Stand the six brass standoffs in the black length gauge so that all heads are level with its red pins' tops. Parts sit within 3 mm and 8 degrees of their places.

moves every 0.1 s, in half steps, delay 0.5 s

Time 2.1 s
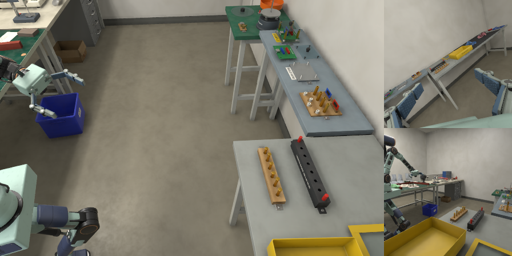C548 R395637412590520460457519412138e329566374

hold
Re510498501
Re525496504
Re533494505
Re535496505
R500502498e535498505
Re535498505
Re535498507
Re533500505
R508502499498500502500
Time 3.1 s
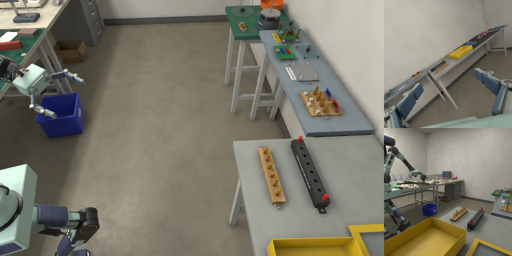C548 R395637412590520461457519412138e335565375

R518506495499496504500e519494491
R535510491499490506500
R562516485498480512500
R582520480494474515500
R593524474494472517500
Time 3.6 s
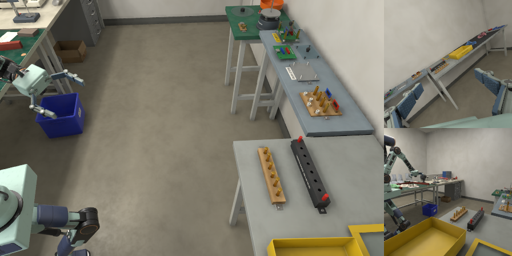C548 R396637412590520461457518411138e343564376

R601526475495470519500
R601526475495468521500
R603526473495468521500
R601524473495468519500
R601526475495468519500
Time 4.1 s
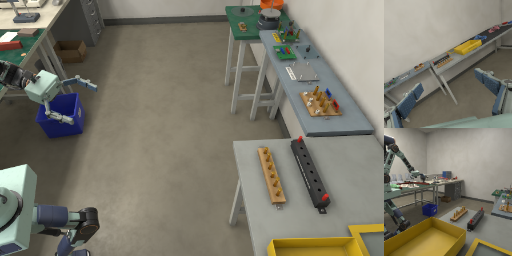C548 R414642407593529477473511404138e350558364

R601526475495468519500
R598524476494470517500
R595524474494470517500
R585522475494474517500
R570516480496480513500
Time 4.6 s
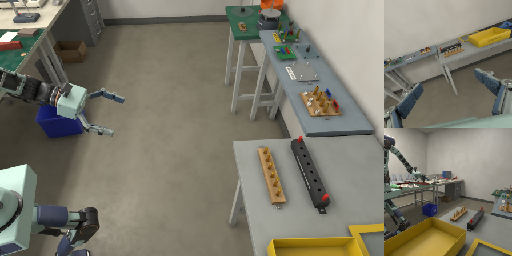C548 R442650400589546501500503400138e354554345

R551512487497484508500
R535508491499490506500
R519504493
R506502497500498500500
hold
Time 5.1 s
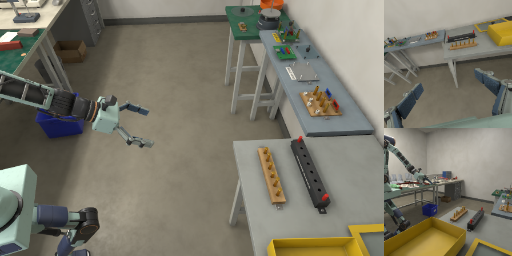C548 R465656394578559520525500403138e359554343

R500498502
hold
hold
B502500499
B509501495
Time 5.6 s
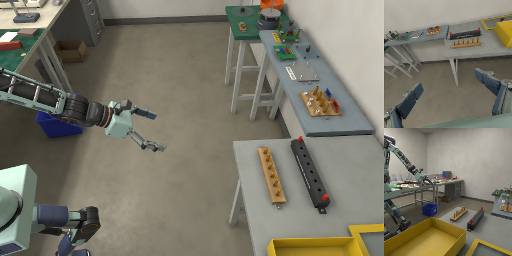C548 R469658392575562524530500405138e362555344

B521502490
B533504485
B543505480
R502502500 B551505475
B557505473
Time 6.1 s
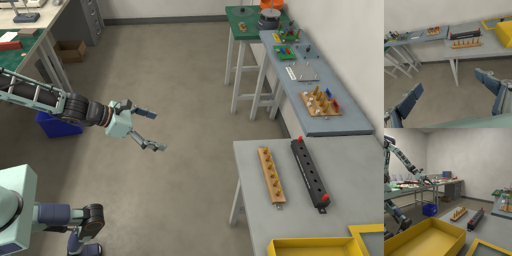C548 R471657392576561523529500404138e363555345

B561506471
B563506469
B563506469
B561506471
B558505472
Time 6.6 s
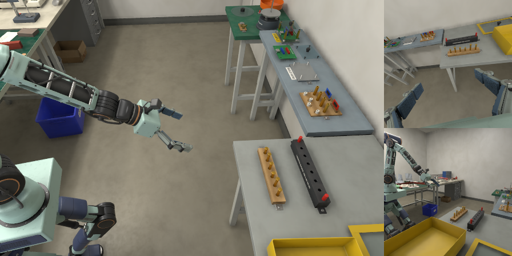C548 R499657391577561517521500402138e387555352

B552505475
B544504479
B534504483
B524503488
B513501494
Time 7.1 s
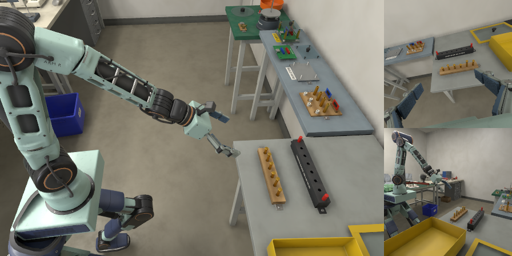C548 R537657385578562508510500401138e421555359

hold
hold
hold
hold
hold
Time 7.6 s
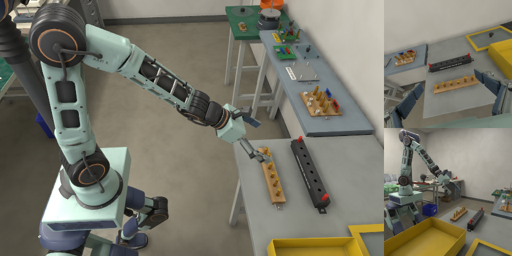C548 R556658380579562503504500400138e439555361

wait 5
R512502500
R527506502
R549512505500500502500
R570516506501500504500
R588518505
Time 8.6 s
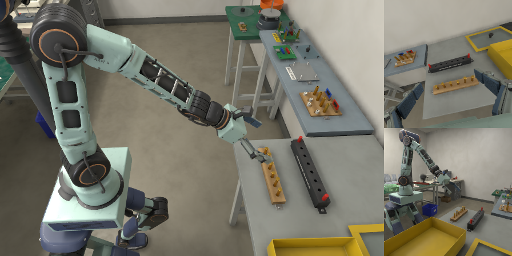C548 R555657380579562503504500400138e439555361

R594520509500500502500
R598520508
R598520510500500502500
R592518509
R584516510500498500500
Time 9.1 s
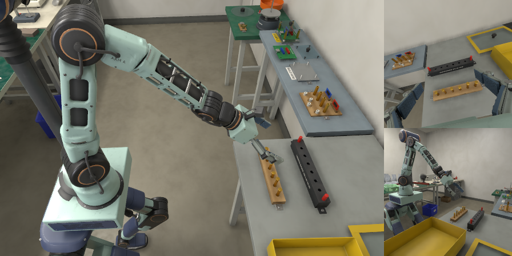C548 R568660381578563503504500400138e452559368

R570514506500498500500
R555510504500500502500
R537504505
R523502505
R510500501
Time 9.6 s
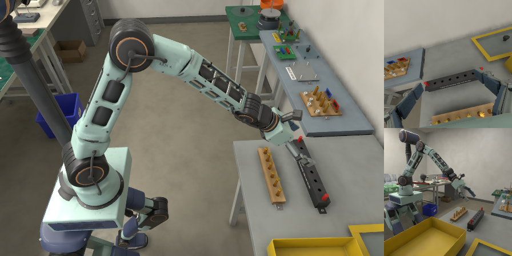C548 R594665383576565503504500400138e472571376

hold
hold
hold
hold
R491502495498500500460
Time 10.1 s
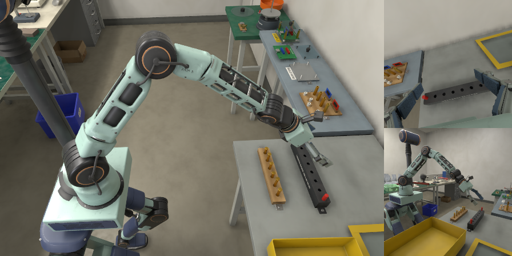C548 R606668384575566503504500400138e478577380

R478504489498500502460
R461504479500500502460
R443506468500500502460
R427508460501500504460
R417510458501500504460
R415512456501500504460
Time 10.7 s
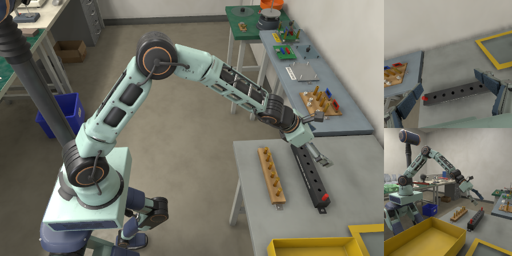C548 R604668383575566503504500400135e477576379

R417514456501500504460
R423522459501500504462
R432532463
R456540478501500504500
R478548489
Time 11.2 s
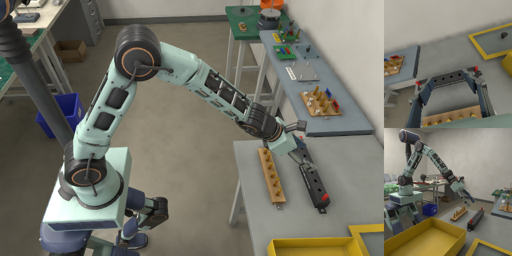C548 R586670374574567503504500400069e467565362

R491550495501500504500
R497544496501500504500
R500530500
R500518500e513508508
R500508500e506502511
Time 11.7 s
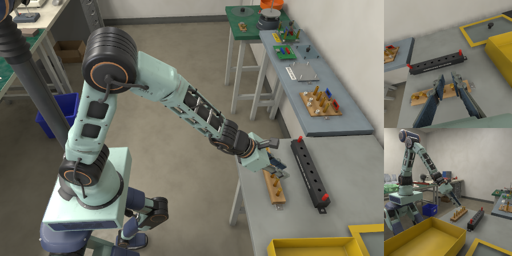C548 R569678365572569503504500400023e465563350

R500504502500500502500e503502504
hold
hold
hold
hold
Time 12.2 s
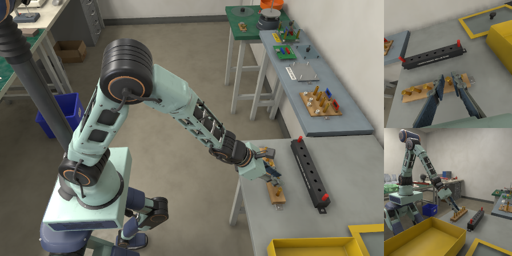C548 R568686365571570503504500400023e470566349

hold
R500500500500500500476
hold
hold
hold
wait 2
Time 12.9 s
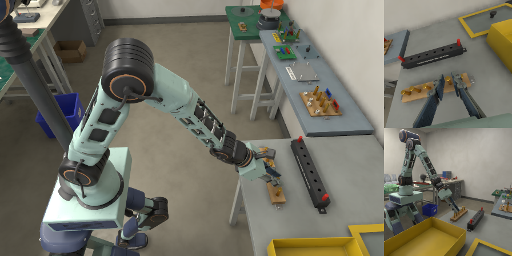C548 R568687365571571503504500400023e470566349

R500494500
R500484500
R502466500
R507446503
R524442515498500500500
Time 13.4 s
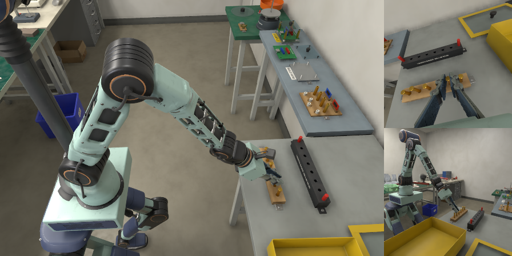C548 R568687365571571503504500400011e470566349

R553450531
R577464545
R589484554
R589498556
R587502554
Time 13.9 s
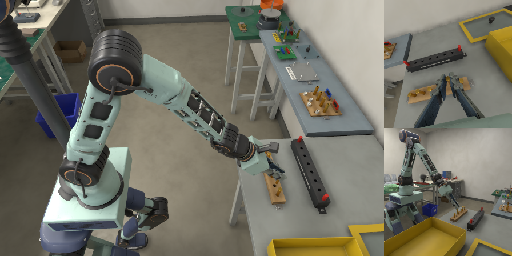C548 R570676366570571503504500400011e463562353

R571508544
R555518532
R537524519500500498500
R517522508
R504514499
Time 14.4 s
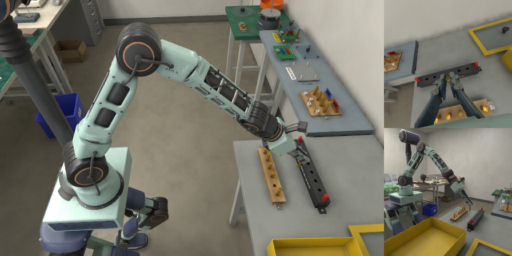C548 R594672379570572503504500400011e473572378

hold
hold
R500500500
hold
hold
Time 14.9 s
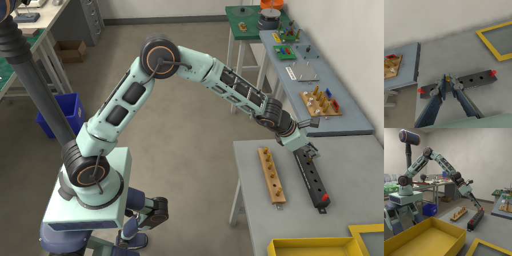C548 R602676384571571503504500400011e480580383

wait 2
R500504502
R502508502
R502514500
R500518500
R500522500
R500526500
R500528498
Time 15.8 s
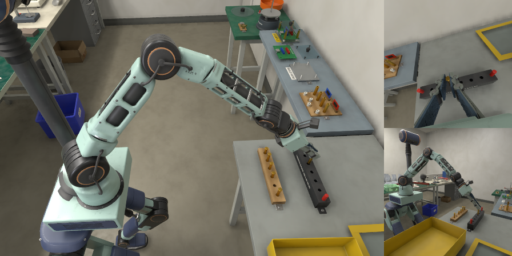C548 R602677384571571503504500400011e480580383

R500526498
R500520500
R500510500
R500504500
hold
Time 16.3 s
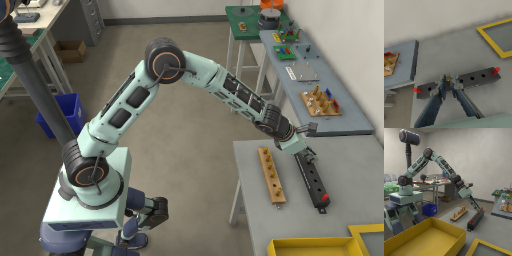C548 R603683384571571503504500400011e484582380

hold
R500504500500500500512
hold
hold
hold
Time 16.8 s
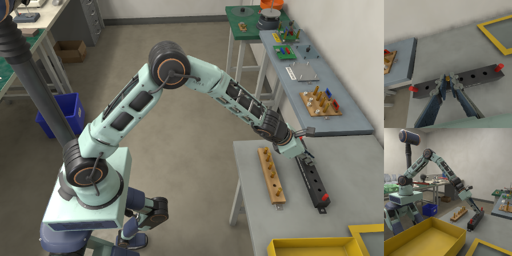C548 R603686384571571503504500400011e485583379

R496492501
R492482499
R478466501
R458450506
R433452514
R412470517
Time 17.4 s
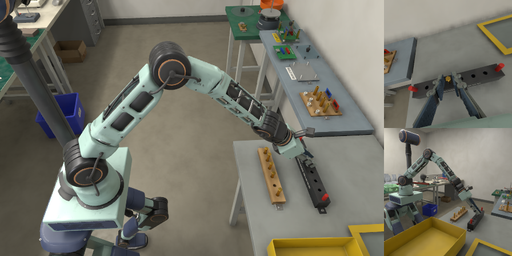C548 R603687384571571503504500400024e485582379

R400486521
R398496523
R412512521
R432532516
R461544508
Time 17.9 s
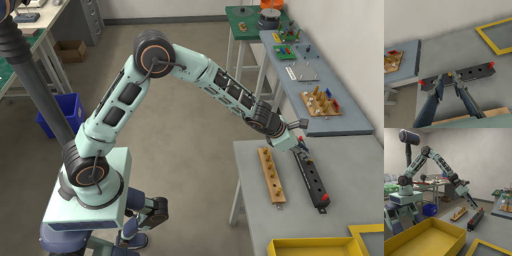C548 R591676386571570503504500400024e471571380

R482550503
R496544501500500502500
R500530500
R500516502
hold
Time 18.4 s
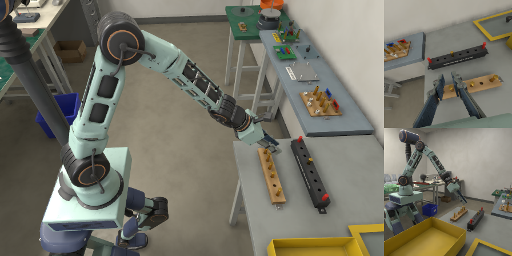C548 R568679392571570503504500400024e462565376

hold
hold
hold
hold
hold
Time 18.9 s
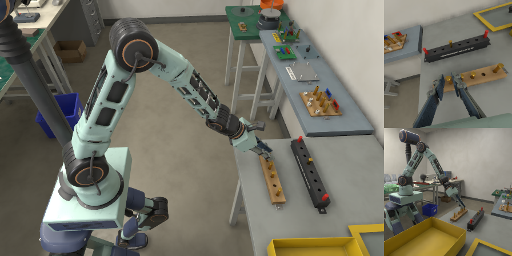C548 R567687392571571503504500400024e468568375

hold
R500500500500500500476
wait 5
R500496500
R500486500
R502470498
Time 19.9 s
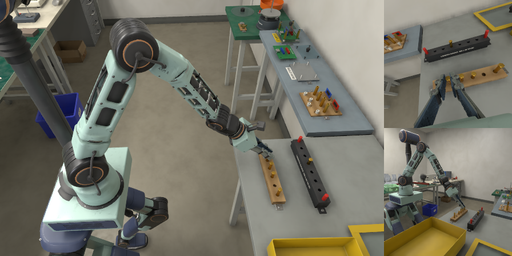C548 R567687392571571503504500400013e468568375

R503454495
R517446489
R539442474
R561456459
R573478449
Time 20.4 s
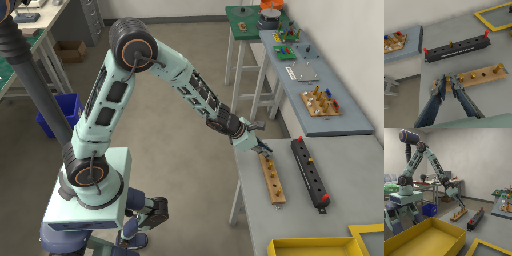C548 R567685392571571503504500400013e465566375

R583494443
R583500443
R577500446
R572502451
R560508457
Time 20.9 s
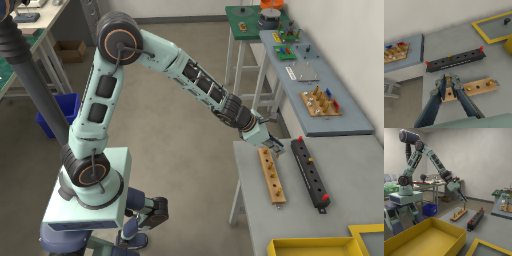C548 R576673385570571503504500400013e464566376

R546518469
R528520482
R513518490
R503512495
hold
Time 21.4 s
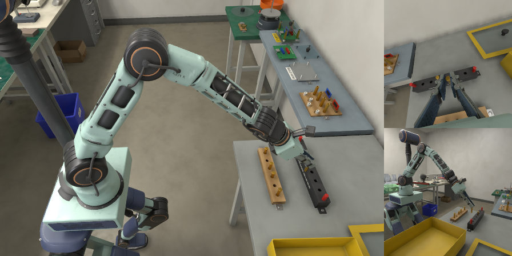C548 R598673370570571503504500400013e479574371

hold
hold
hold
hold
hold
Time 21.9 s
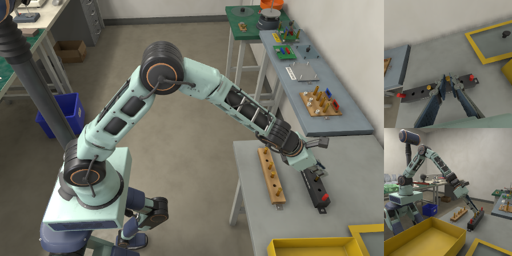C548 R603677367571571503504500400013e483577367

hold
R500504502
R500508502
R500514502
R500516500
R500520500
R500522500
R500524500
R500524500
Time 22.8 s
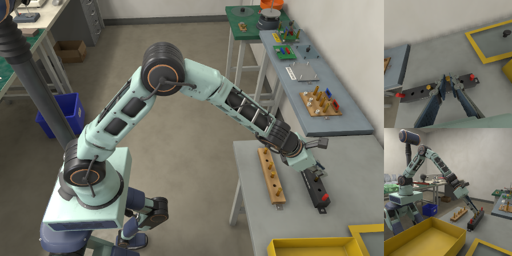C548 R603679367571571503504500400013e484578366

R500518500
R500508500502500500500
R500504500
hold
hold
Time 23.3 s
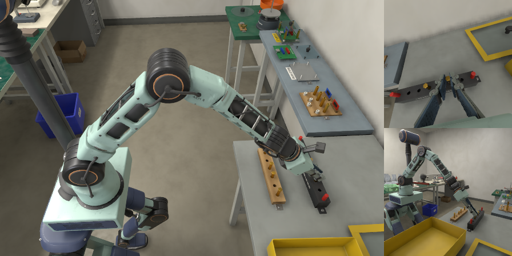C548 R603685367571571502504500400013e487580361

R500502500500500500510
hold
R500502500
hold
R498494500
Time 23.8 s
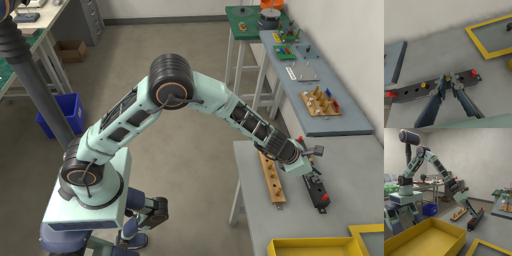C548 R603686367571571503504500400013e488580359

R494482499
R477464497
R458450490
R434454479
R414474468
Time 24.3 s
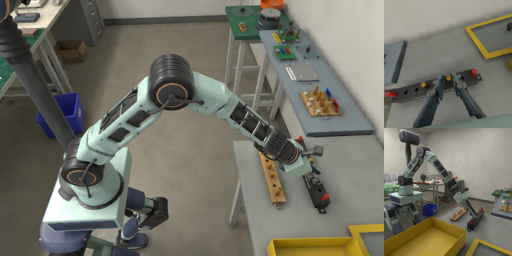C548 R603686367571571503504500400023e488580359

R404492463500500502500e438458434
R401500462e438466438
R413514468e453478442
R438530475
R461544485
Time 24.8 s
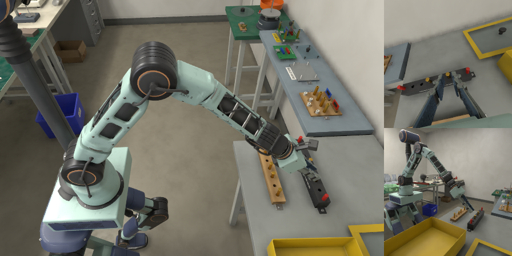C548 R591677364571570503504500400023e475569353

R485546494
R496542501
R500530502
R500518500
hold
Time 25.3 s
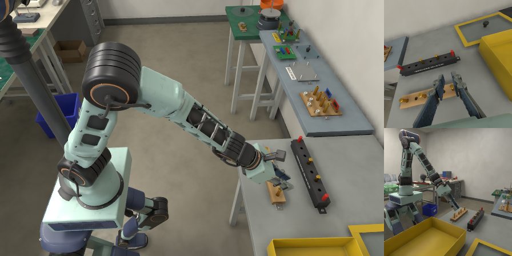C548 R569680356571571503504500400023e466565338

hold
hold
hold
hold
hold
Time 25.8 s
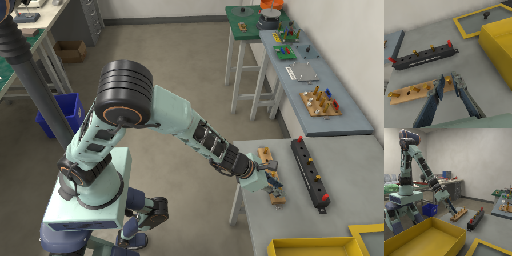C548 R568689356570571503504500400023e471569335

hold
R500500500500500500477
hold
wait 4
R500496500
R500486500
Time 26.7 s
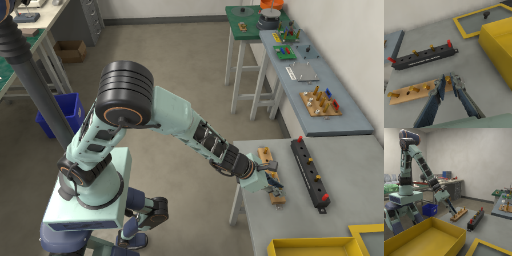C548 R568688356570571503504500400012e471569335

R502470500
R503452504
R513444518
R530446542
R544460564
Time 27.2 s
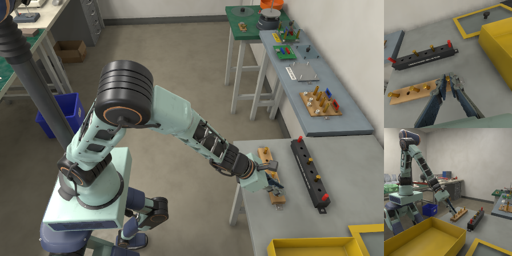C548 R568687356570571503504500400011e470568335

R551480575
R549494574e529516573
R541500561e524518555
R534500550e518516552
R531498548500498498500e515516548
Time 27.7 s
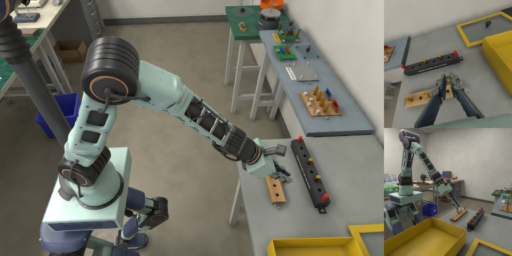C548 R574674364570571503504501400011e464563350

R541496559e526520525
R551496571
R553502573
R551504571
R541510561
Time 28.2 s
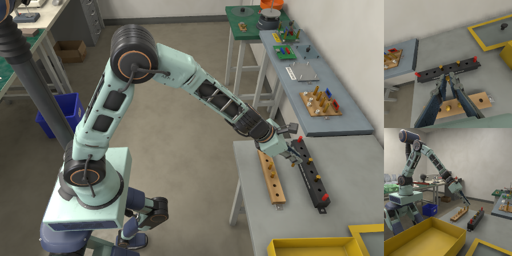C548 R585674380570571503504500400011e471568367

R531516546
R518518528
R507516509
R502510502
hold
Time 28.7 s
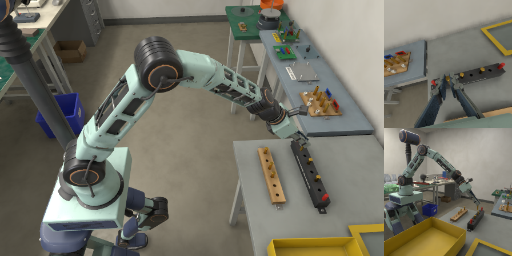C548 R599675398570571503504499400011e483577368

hold
hold
hold
hold
hold
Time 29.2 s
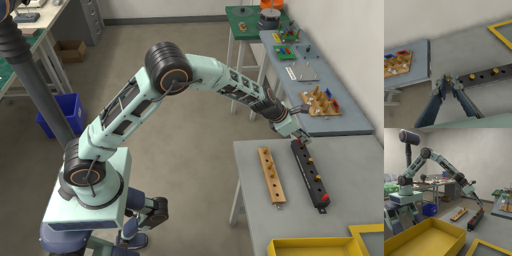C548 R601678402571571503505500400011e486580371

R500504500
R498508498
R498514500
R498516500
R500518500
R500520500
R500520500
R500518500
R498514500
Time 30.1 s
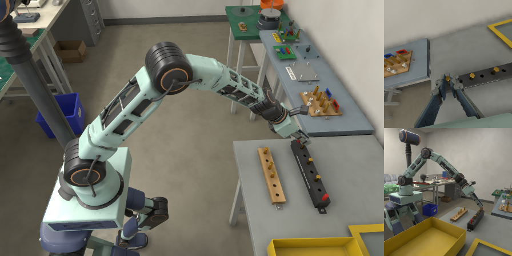C548 R601681402571571503505500400011e486581373

R500510500
hold
hold
hold
R500504500500500502512
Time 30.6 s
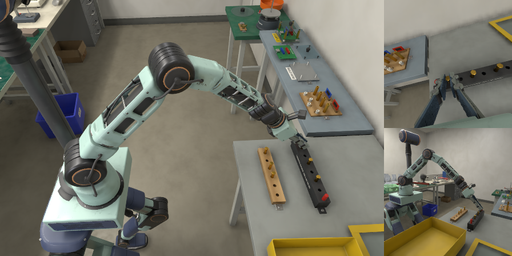C548 R601686402571571503505500400011e487583376

hold
R500500498500500500500
hold
R498494500
R496486501
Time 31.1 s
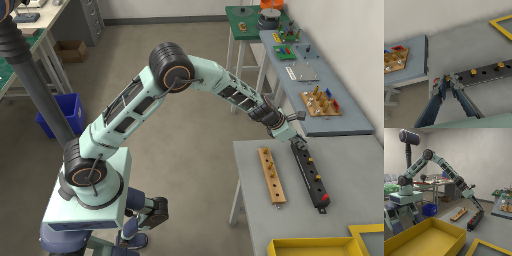C548 R601686402571571503505500400012e487583376

R485470496
R470456490
R452456479
R432472465
R423488457
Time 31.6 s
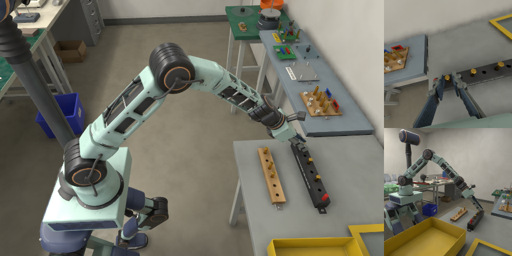C548 R601686402570571503505500400024e486582375

R422498451
R426508452
R428516448
R437522457
R458534472
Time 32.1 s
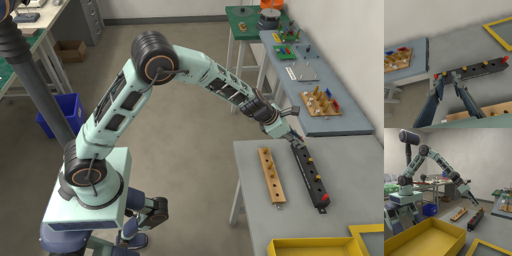C548 R588676396571571503505500400024e472570374

R476542485500502502500
R491544495
R498540498
R500530498
R500518500
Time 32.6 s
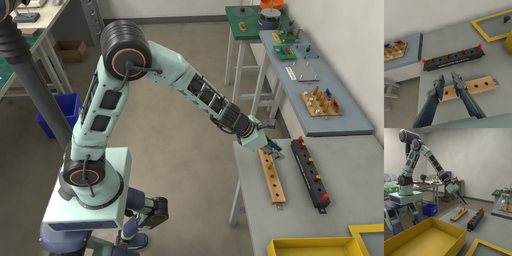C548 R569679384571570503505500400024e467564361

hold
hold
hold
hold
hold
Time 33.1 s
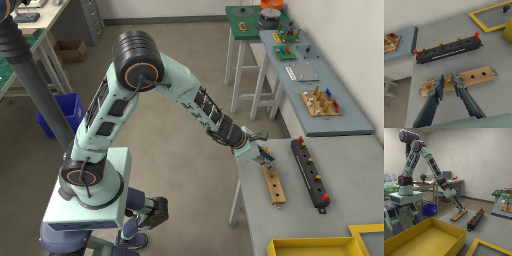C548 R567689383571571503504500400024e473568359

hold
hold
R500500500500500500476
hold
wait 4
R500498500
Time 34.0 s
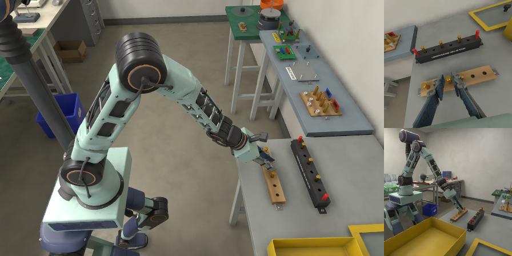C548 R567690383571571503504500400021e474568359

R500488500
R500474500
R504456499
R516444496
R543444490
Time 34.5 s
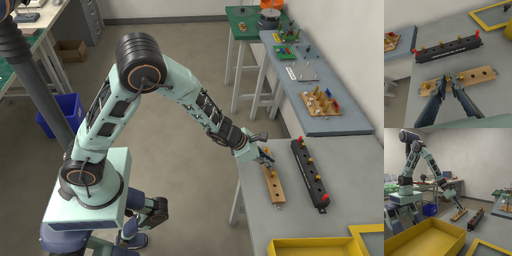C548 R567690383571571503504500400013e473568359

R573456485
R592476483
R596492482498500498500
R591500485
R583504486
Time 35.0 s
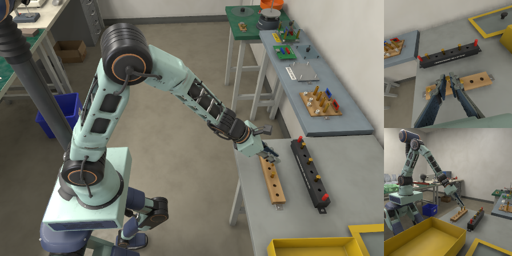C548 R571678382570571503504500400013e466564362

R565514487500500498500
R547520487
R525522492
R506518497
R500508498
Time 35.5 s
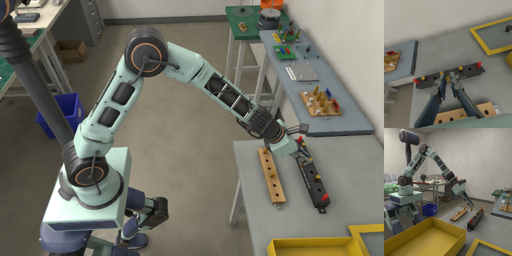C548 R596675377570571503504500400013e476575379

hold
hold
hold
hold
hold
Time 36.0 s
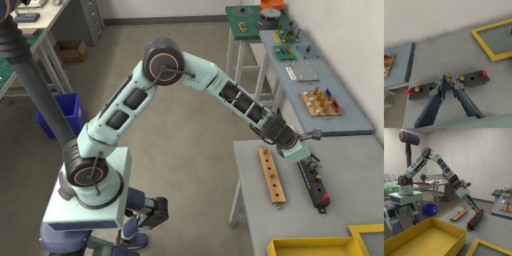C548 R602680376571571503504500400013e482579377

hold
R500504500
R502510500
R502514500
R500518500
R500524500
R500526498
R500518500
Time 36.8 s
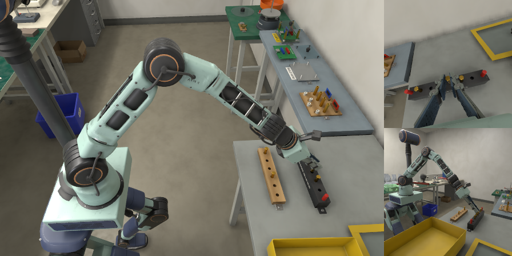C548 R602681375571571503504500400013e483579376

R500508500
hold
hold
hold
R500502500500500500510
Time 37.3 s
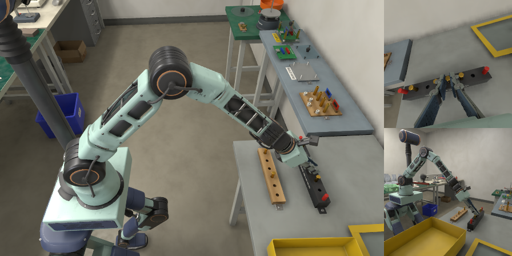C548 R602686376571571503504500400013e487580366

hold
hold
R500500500
R498494500
R494484499
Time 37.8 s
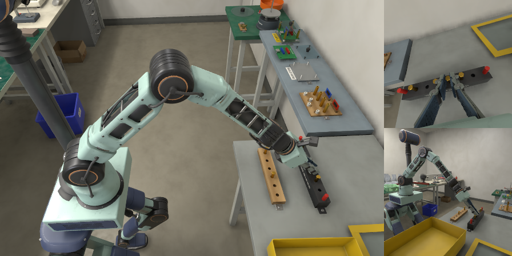C548 R602687376571570503504500400015e487581364

R480468505
R466454513e447470566
R446456530e437464564
R429472551e441460523
R419494554e452464491
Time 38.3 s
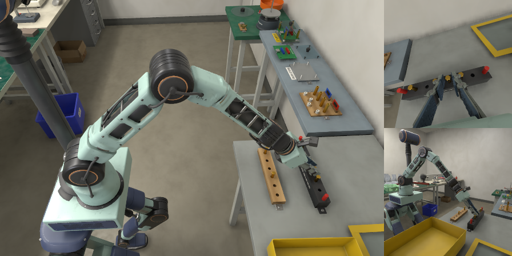C548 R602685375571570503504500400023e486580365

R416500563e456468490
R418506562500500502500e464476501
R422514562
R435524550
R453536537
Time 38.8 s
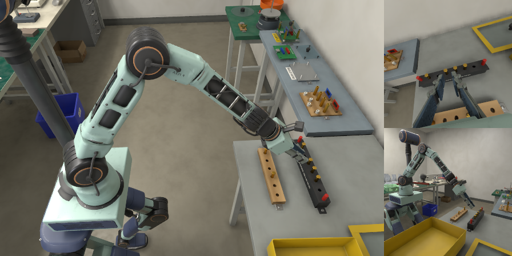C548 R586677385571570503504500400023e472570373

R477544520
R491548507
R498540500
R500528498
R500516500
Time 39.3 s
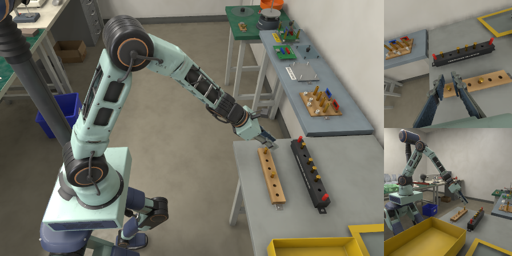C548 R567681400571570503504500400023e466566374

hold
hold
hold
hold
hold
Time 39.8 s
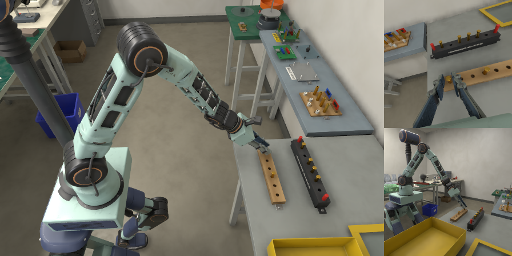C548 R566691401571571503504500400023e472570374

hold
hold
R500500500500500500477
hold
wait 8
R498494500
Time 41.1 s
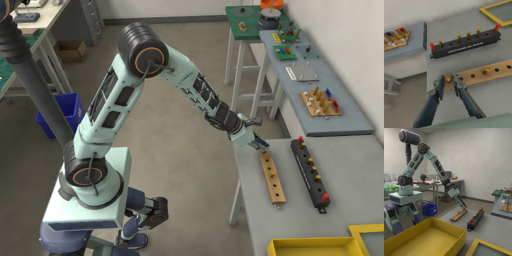C548 R566691401571571503505500400014e473570374

R498486500
R500470500
R504452497
R516442482
R534444459
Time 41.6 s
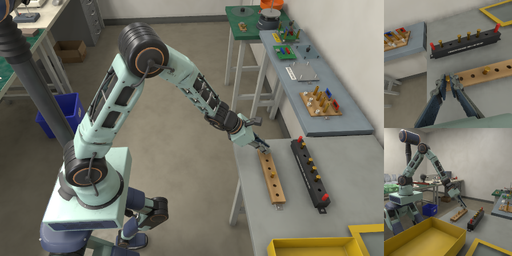C548 R566690401571571503505500400011e472570374

R552460442
R563482430
R566494424
R565498422
R565498422
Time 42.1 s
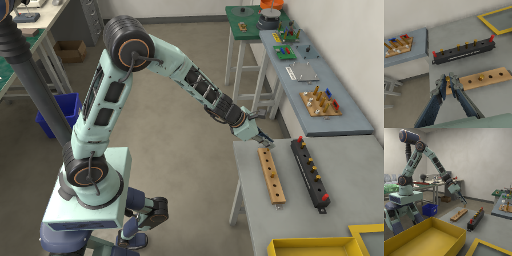C548 R570678396570571503504500400011e465565373

R568500423
R564500428
R557502435
R548506442
R536516458
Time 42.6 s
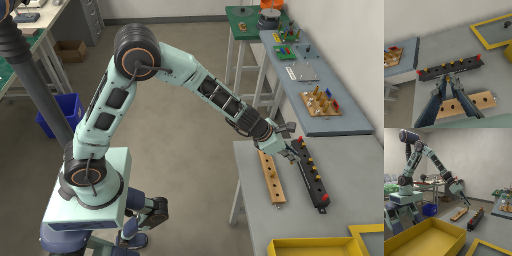C548 R587676376570571503504500400011e473569366

R523518474
R510516488
R503512495
hold
hold
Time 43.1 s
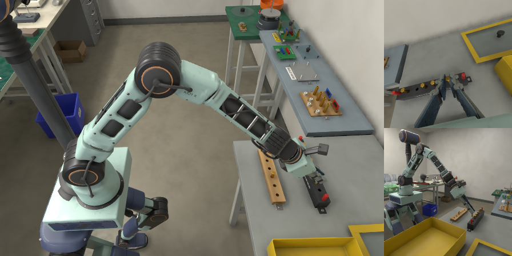C548 R602678359570571503504500400011e483576361

hold
hold
hold
hold
hold
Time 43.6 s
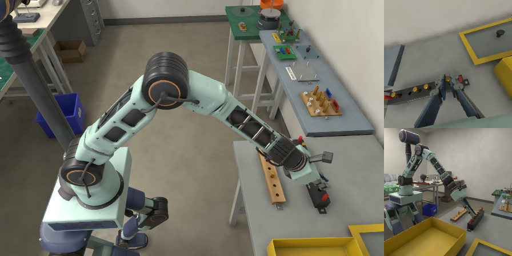C548 R603681357570571503504500400011e485578357

R500504502
R500508502
R500512502
R500516500
R500520498
R500520498
R500514500
R500508500
hold
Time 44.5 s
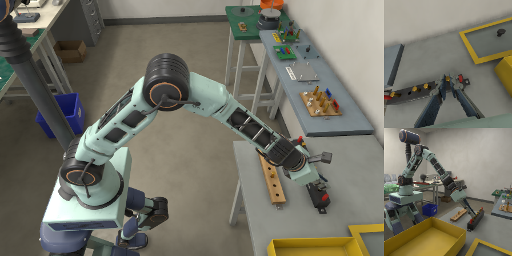C548 R603683358570571503504500400011e486579354

hold
hold
R500502500500500500512
hold
R500500500
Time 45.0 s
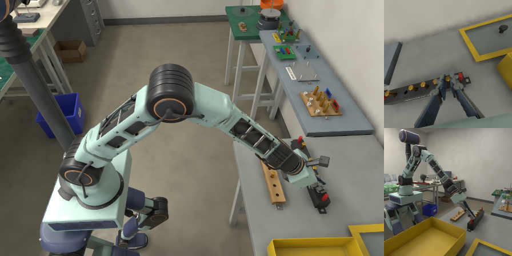C548 R603686358570571503504500400011e488580349

hold
R498494500
R494486501
R484470502
R469454507
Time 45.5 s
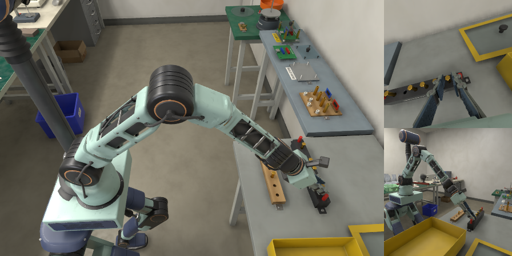C548 R603687358570571503504500400023e488580349

R448456516
R428476531e447458483
R416494536e451466469
R413502541e456472474
R415512543e463478483
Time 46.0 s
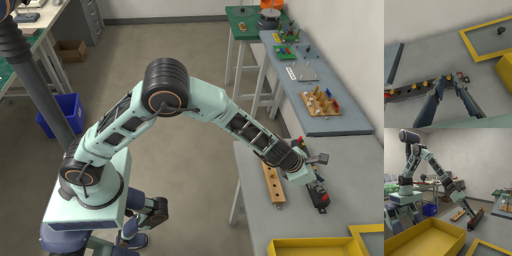C548 R599680358571571503504500400024e483575353

R421520540e475484492
R436528532
R457538522
R479546511
R495546505
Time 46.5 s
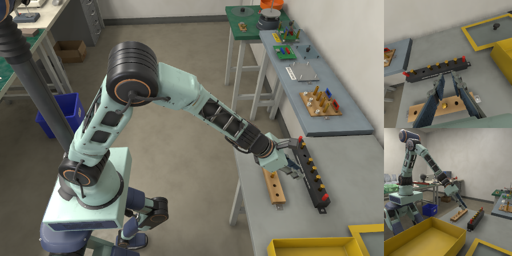C548 R577678368571570503504500400024e470566347

R498536500
R500524500
R500514500
hold
hold
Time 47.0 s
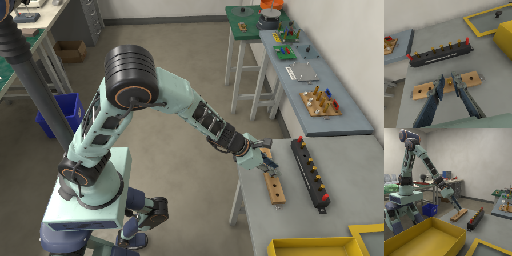C548 R567688374571571503505499400024e474569344

hold
hold
hold
hold
hold
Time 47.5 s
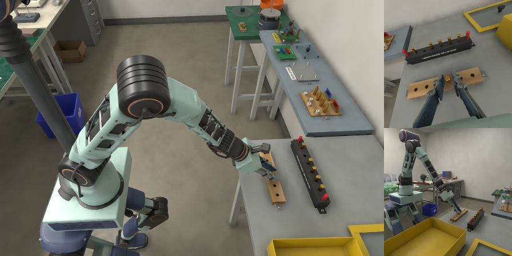C548 R567692374571571503505500400024e476571342

R500500500500500500476
hold
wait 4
R500494500
R500484500
R502466502
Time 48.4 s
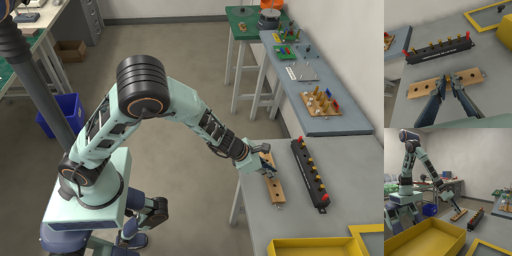C548 R567692374571571503505500400013e476571342

R507448503
R524442513
R553448531
R575464546
R587482554
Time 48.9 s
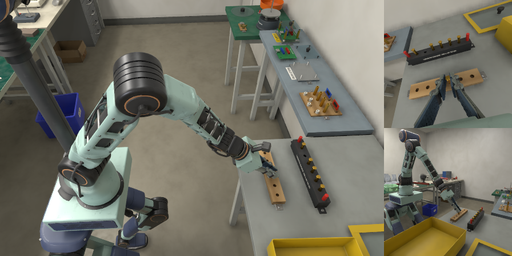C548 R567688374571571503505500400013e473569344

R589496554
R588502550
R574508540
R559516530
R539520519
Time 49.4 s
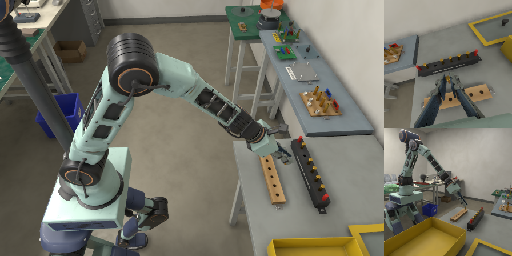C548 R583676383570571503505500400013e473568357

R517520508
R504514501
R500508498
hold
hold
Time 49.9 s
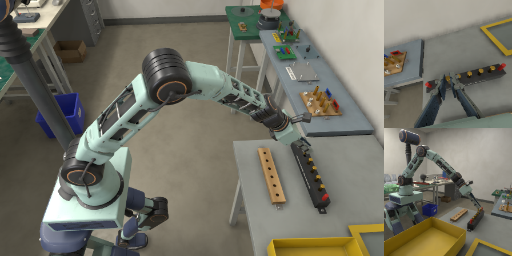C548 R601679393570571503505500400013e487579361

hold
hold
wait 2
R500504500
R500510500
R500514500
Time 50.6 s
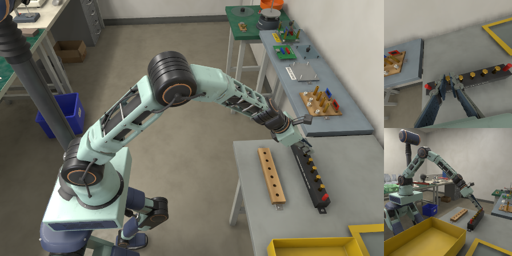C548 R601681393570571503505500400013e488581362

R500516500
R500514500
R500512500
R500510500
R500508500
R500504500
hold
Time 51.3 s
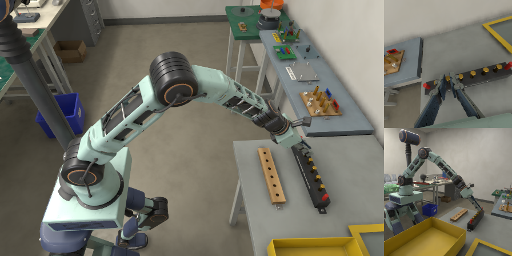C548 R601685393570571503505500400013e489582363

hold
R500502500500500500510
hold
R500502500
hold
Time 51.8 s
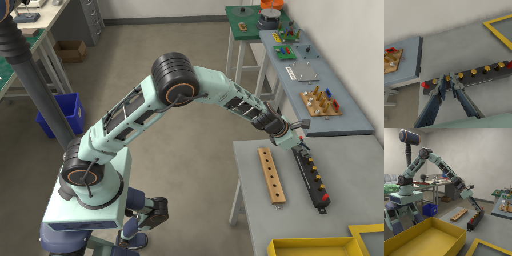C548 R602686393571571503505500400013e490583364

R498494500
R492484499
R481468497
R467452495
R446448488500500502540
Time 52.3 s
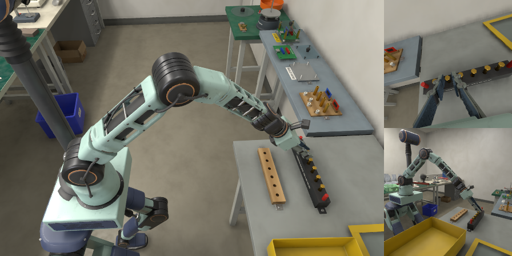C548 R601687393571571503505500400023e490583364

R424460477500500502540
R413472470500500502540
R415480472500500502540
R428488476498502502540
R442492478498502502540
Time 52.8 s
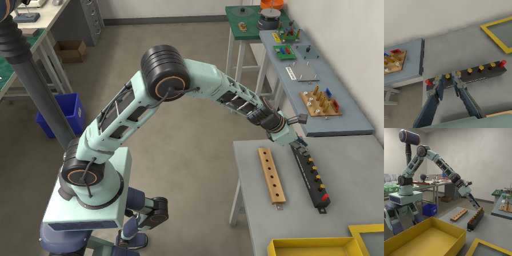C548 R594677392570571503505500400024e481574362

R455494484500500502540
R472498490500500502540
R485502494500500502536
hold
hold
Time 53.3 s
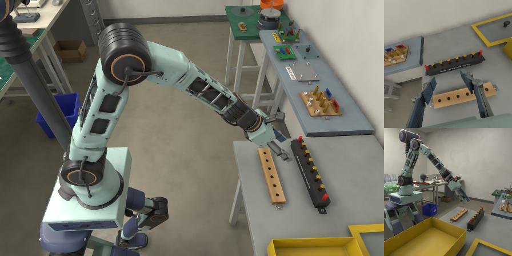C548 R573671385570571503504500400088e464563359

R500500500
hold
hold
hold
hold
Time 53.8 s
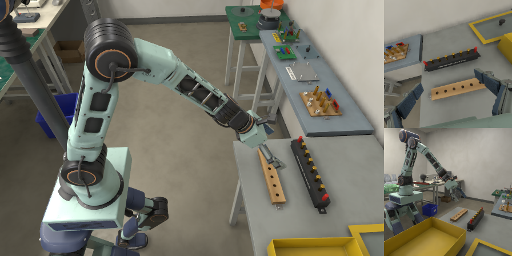C548 R569671383569572503504500400138e461561358

hold
hold
hold
hold
hold
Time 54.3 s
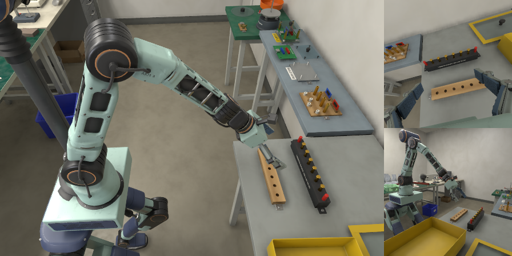C548 R569671383569572503504500400138e461561358

hold
hold
hold
hold
hold
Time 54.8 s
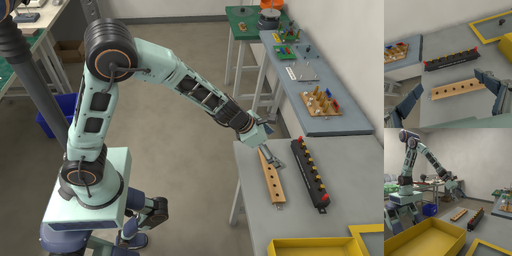C548 R569671383569572503504500400138e461561358

done
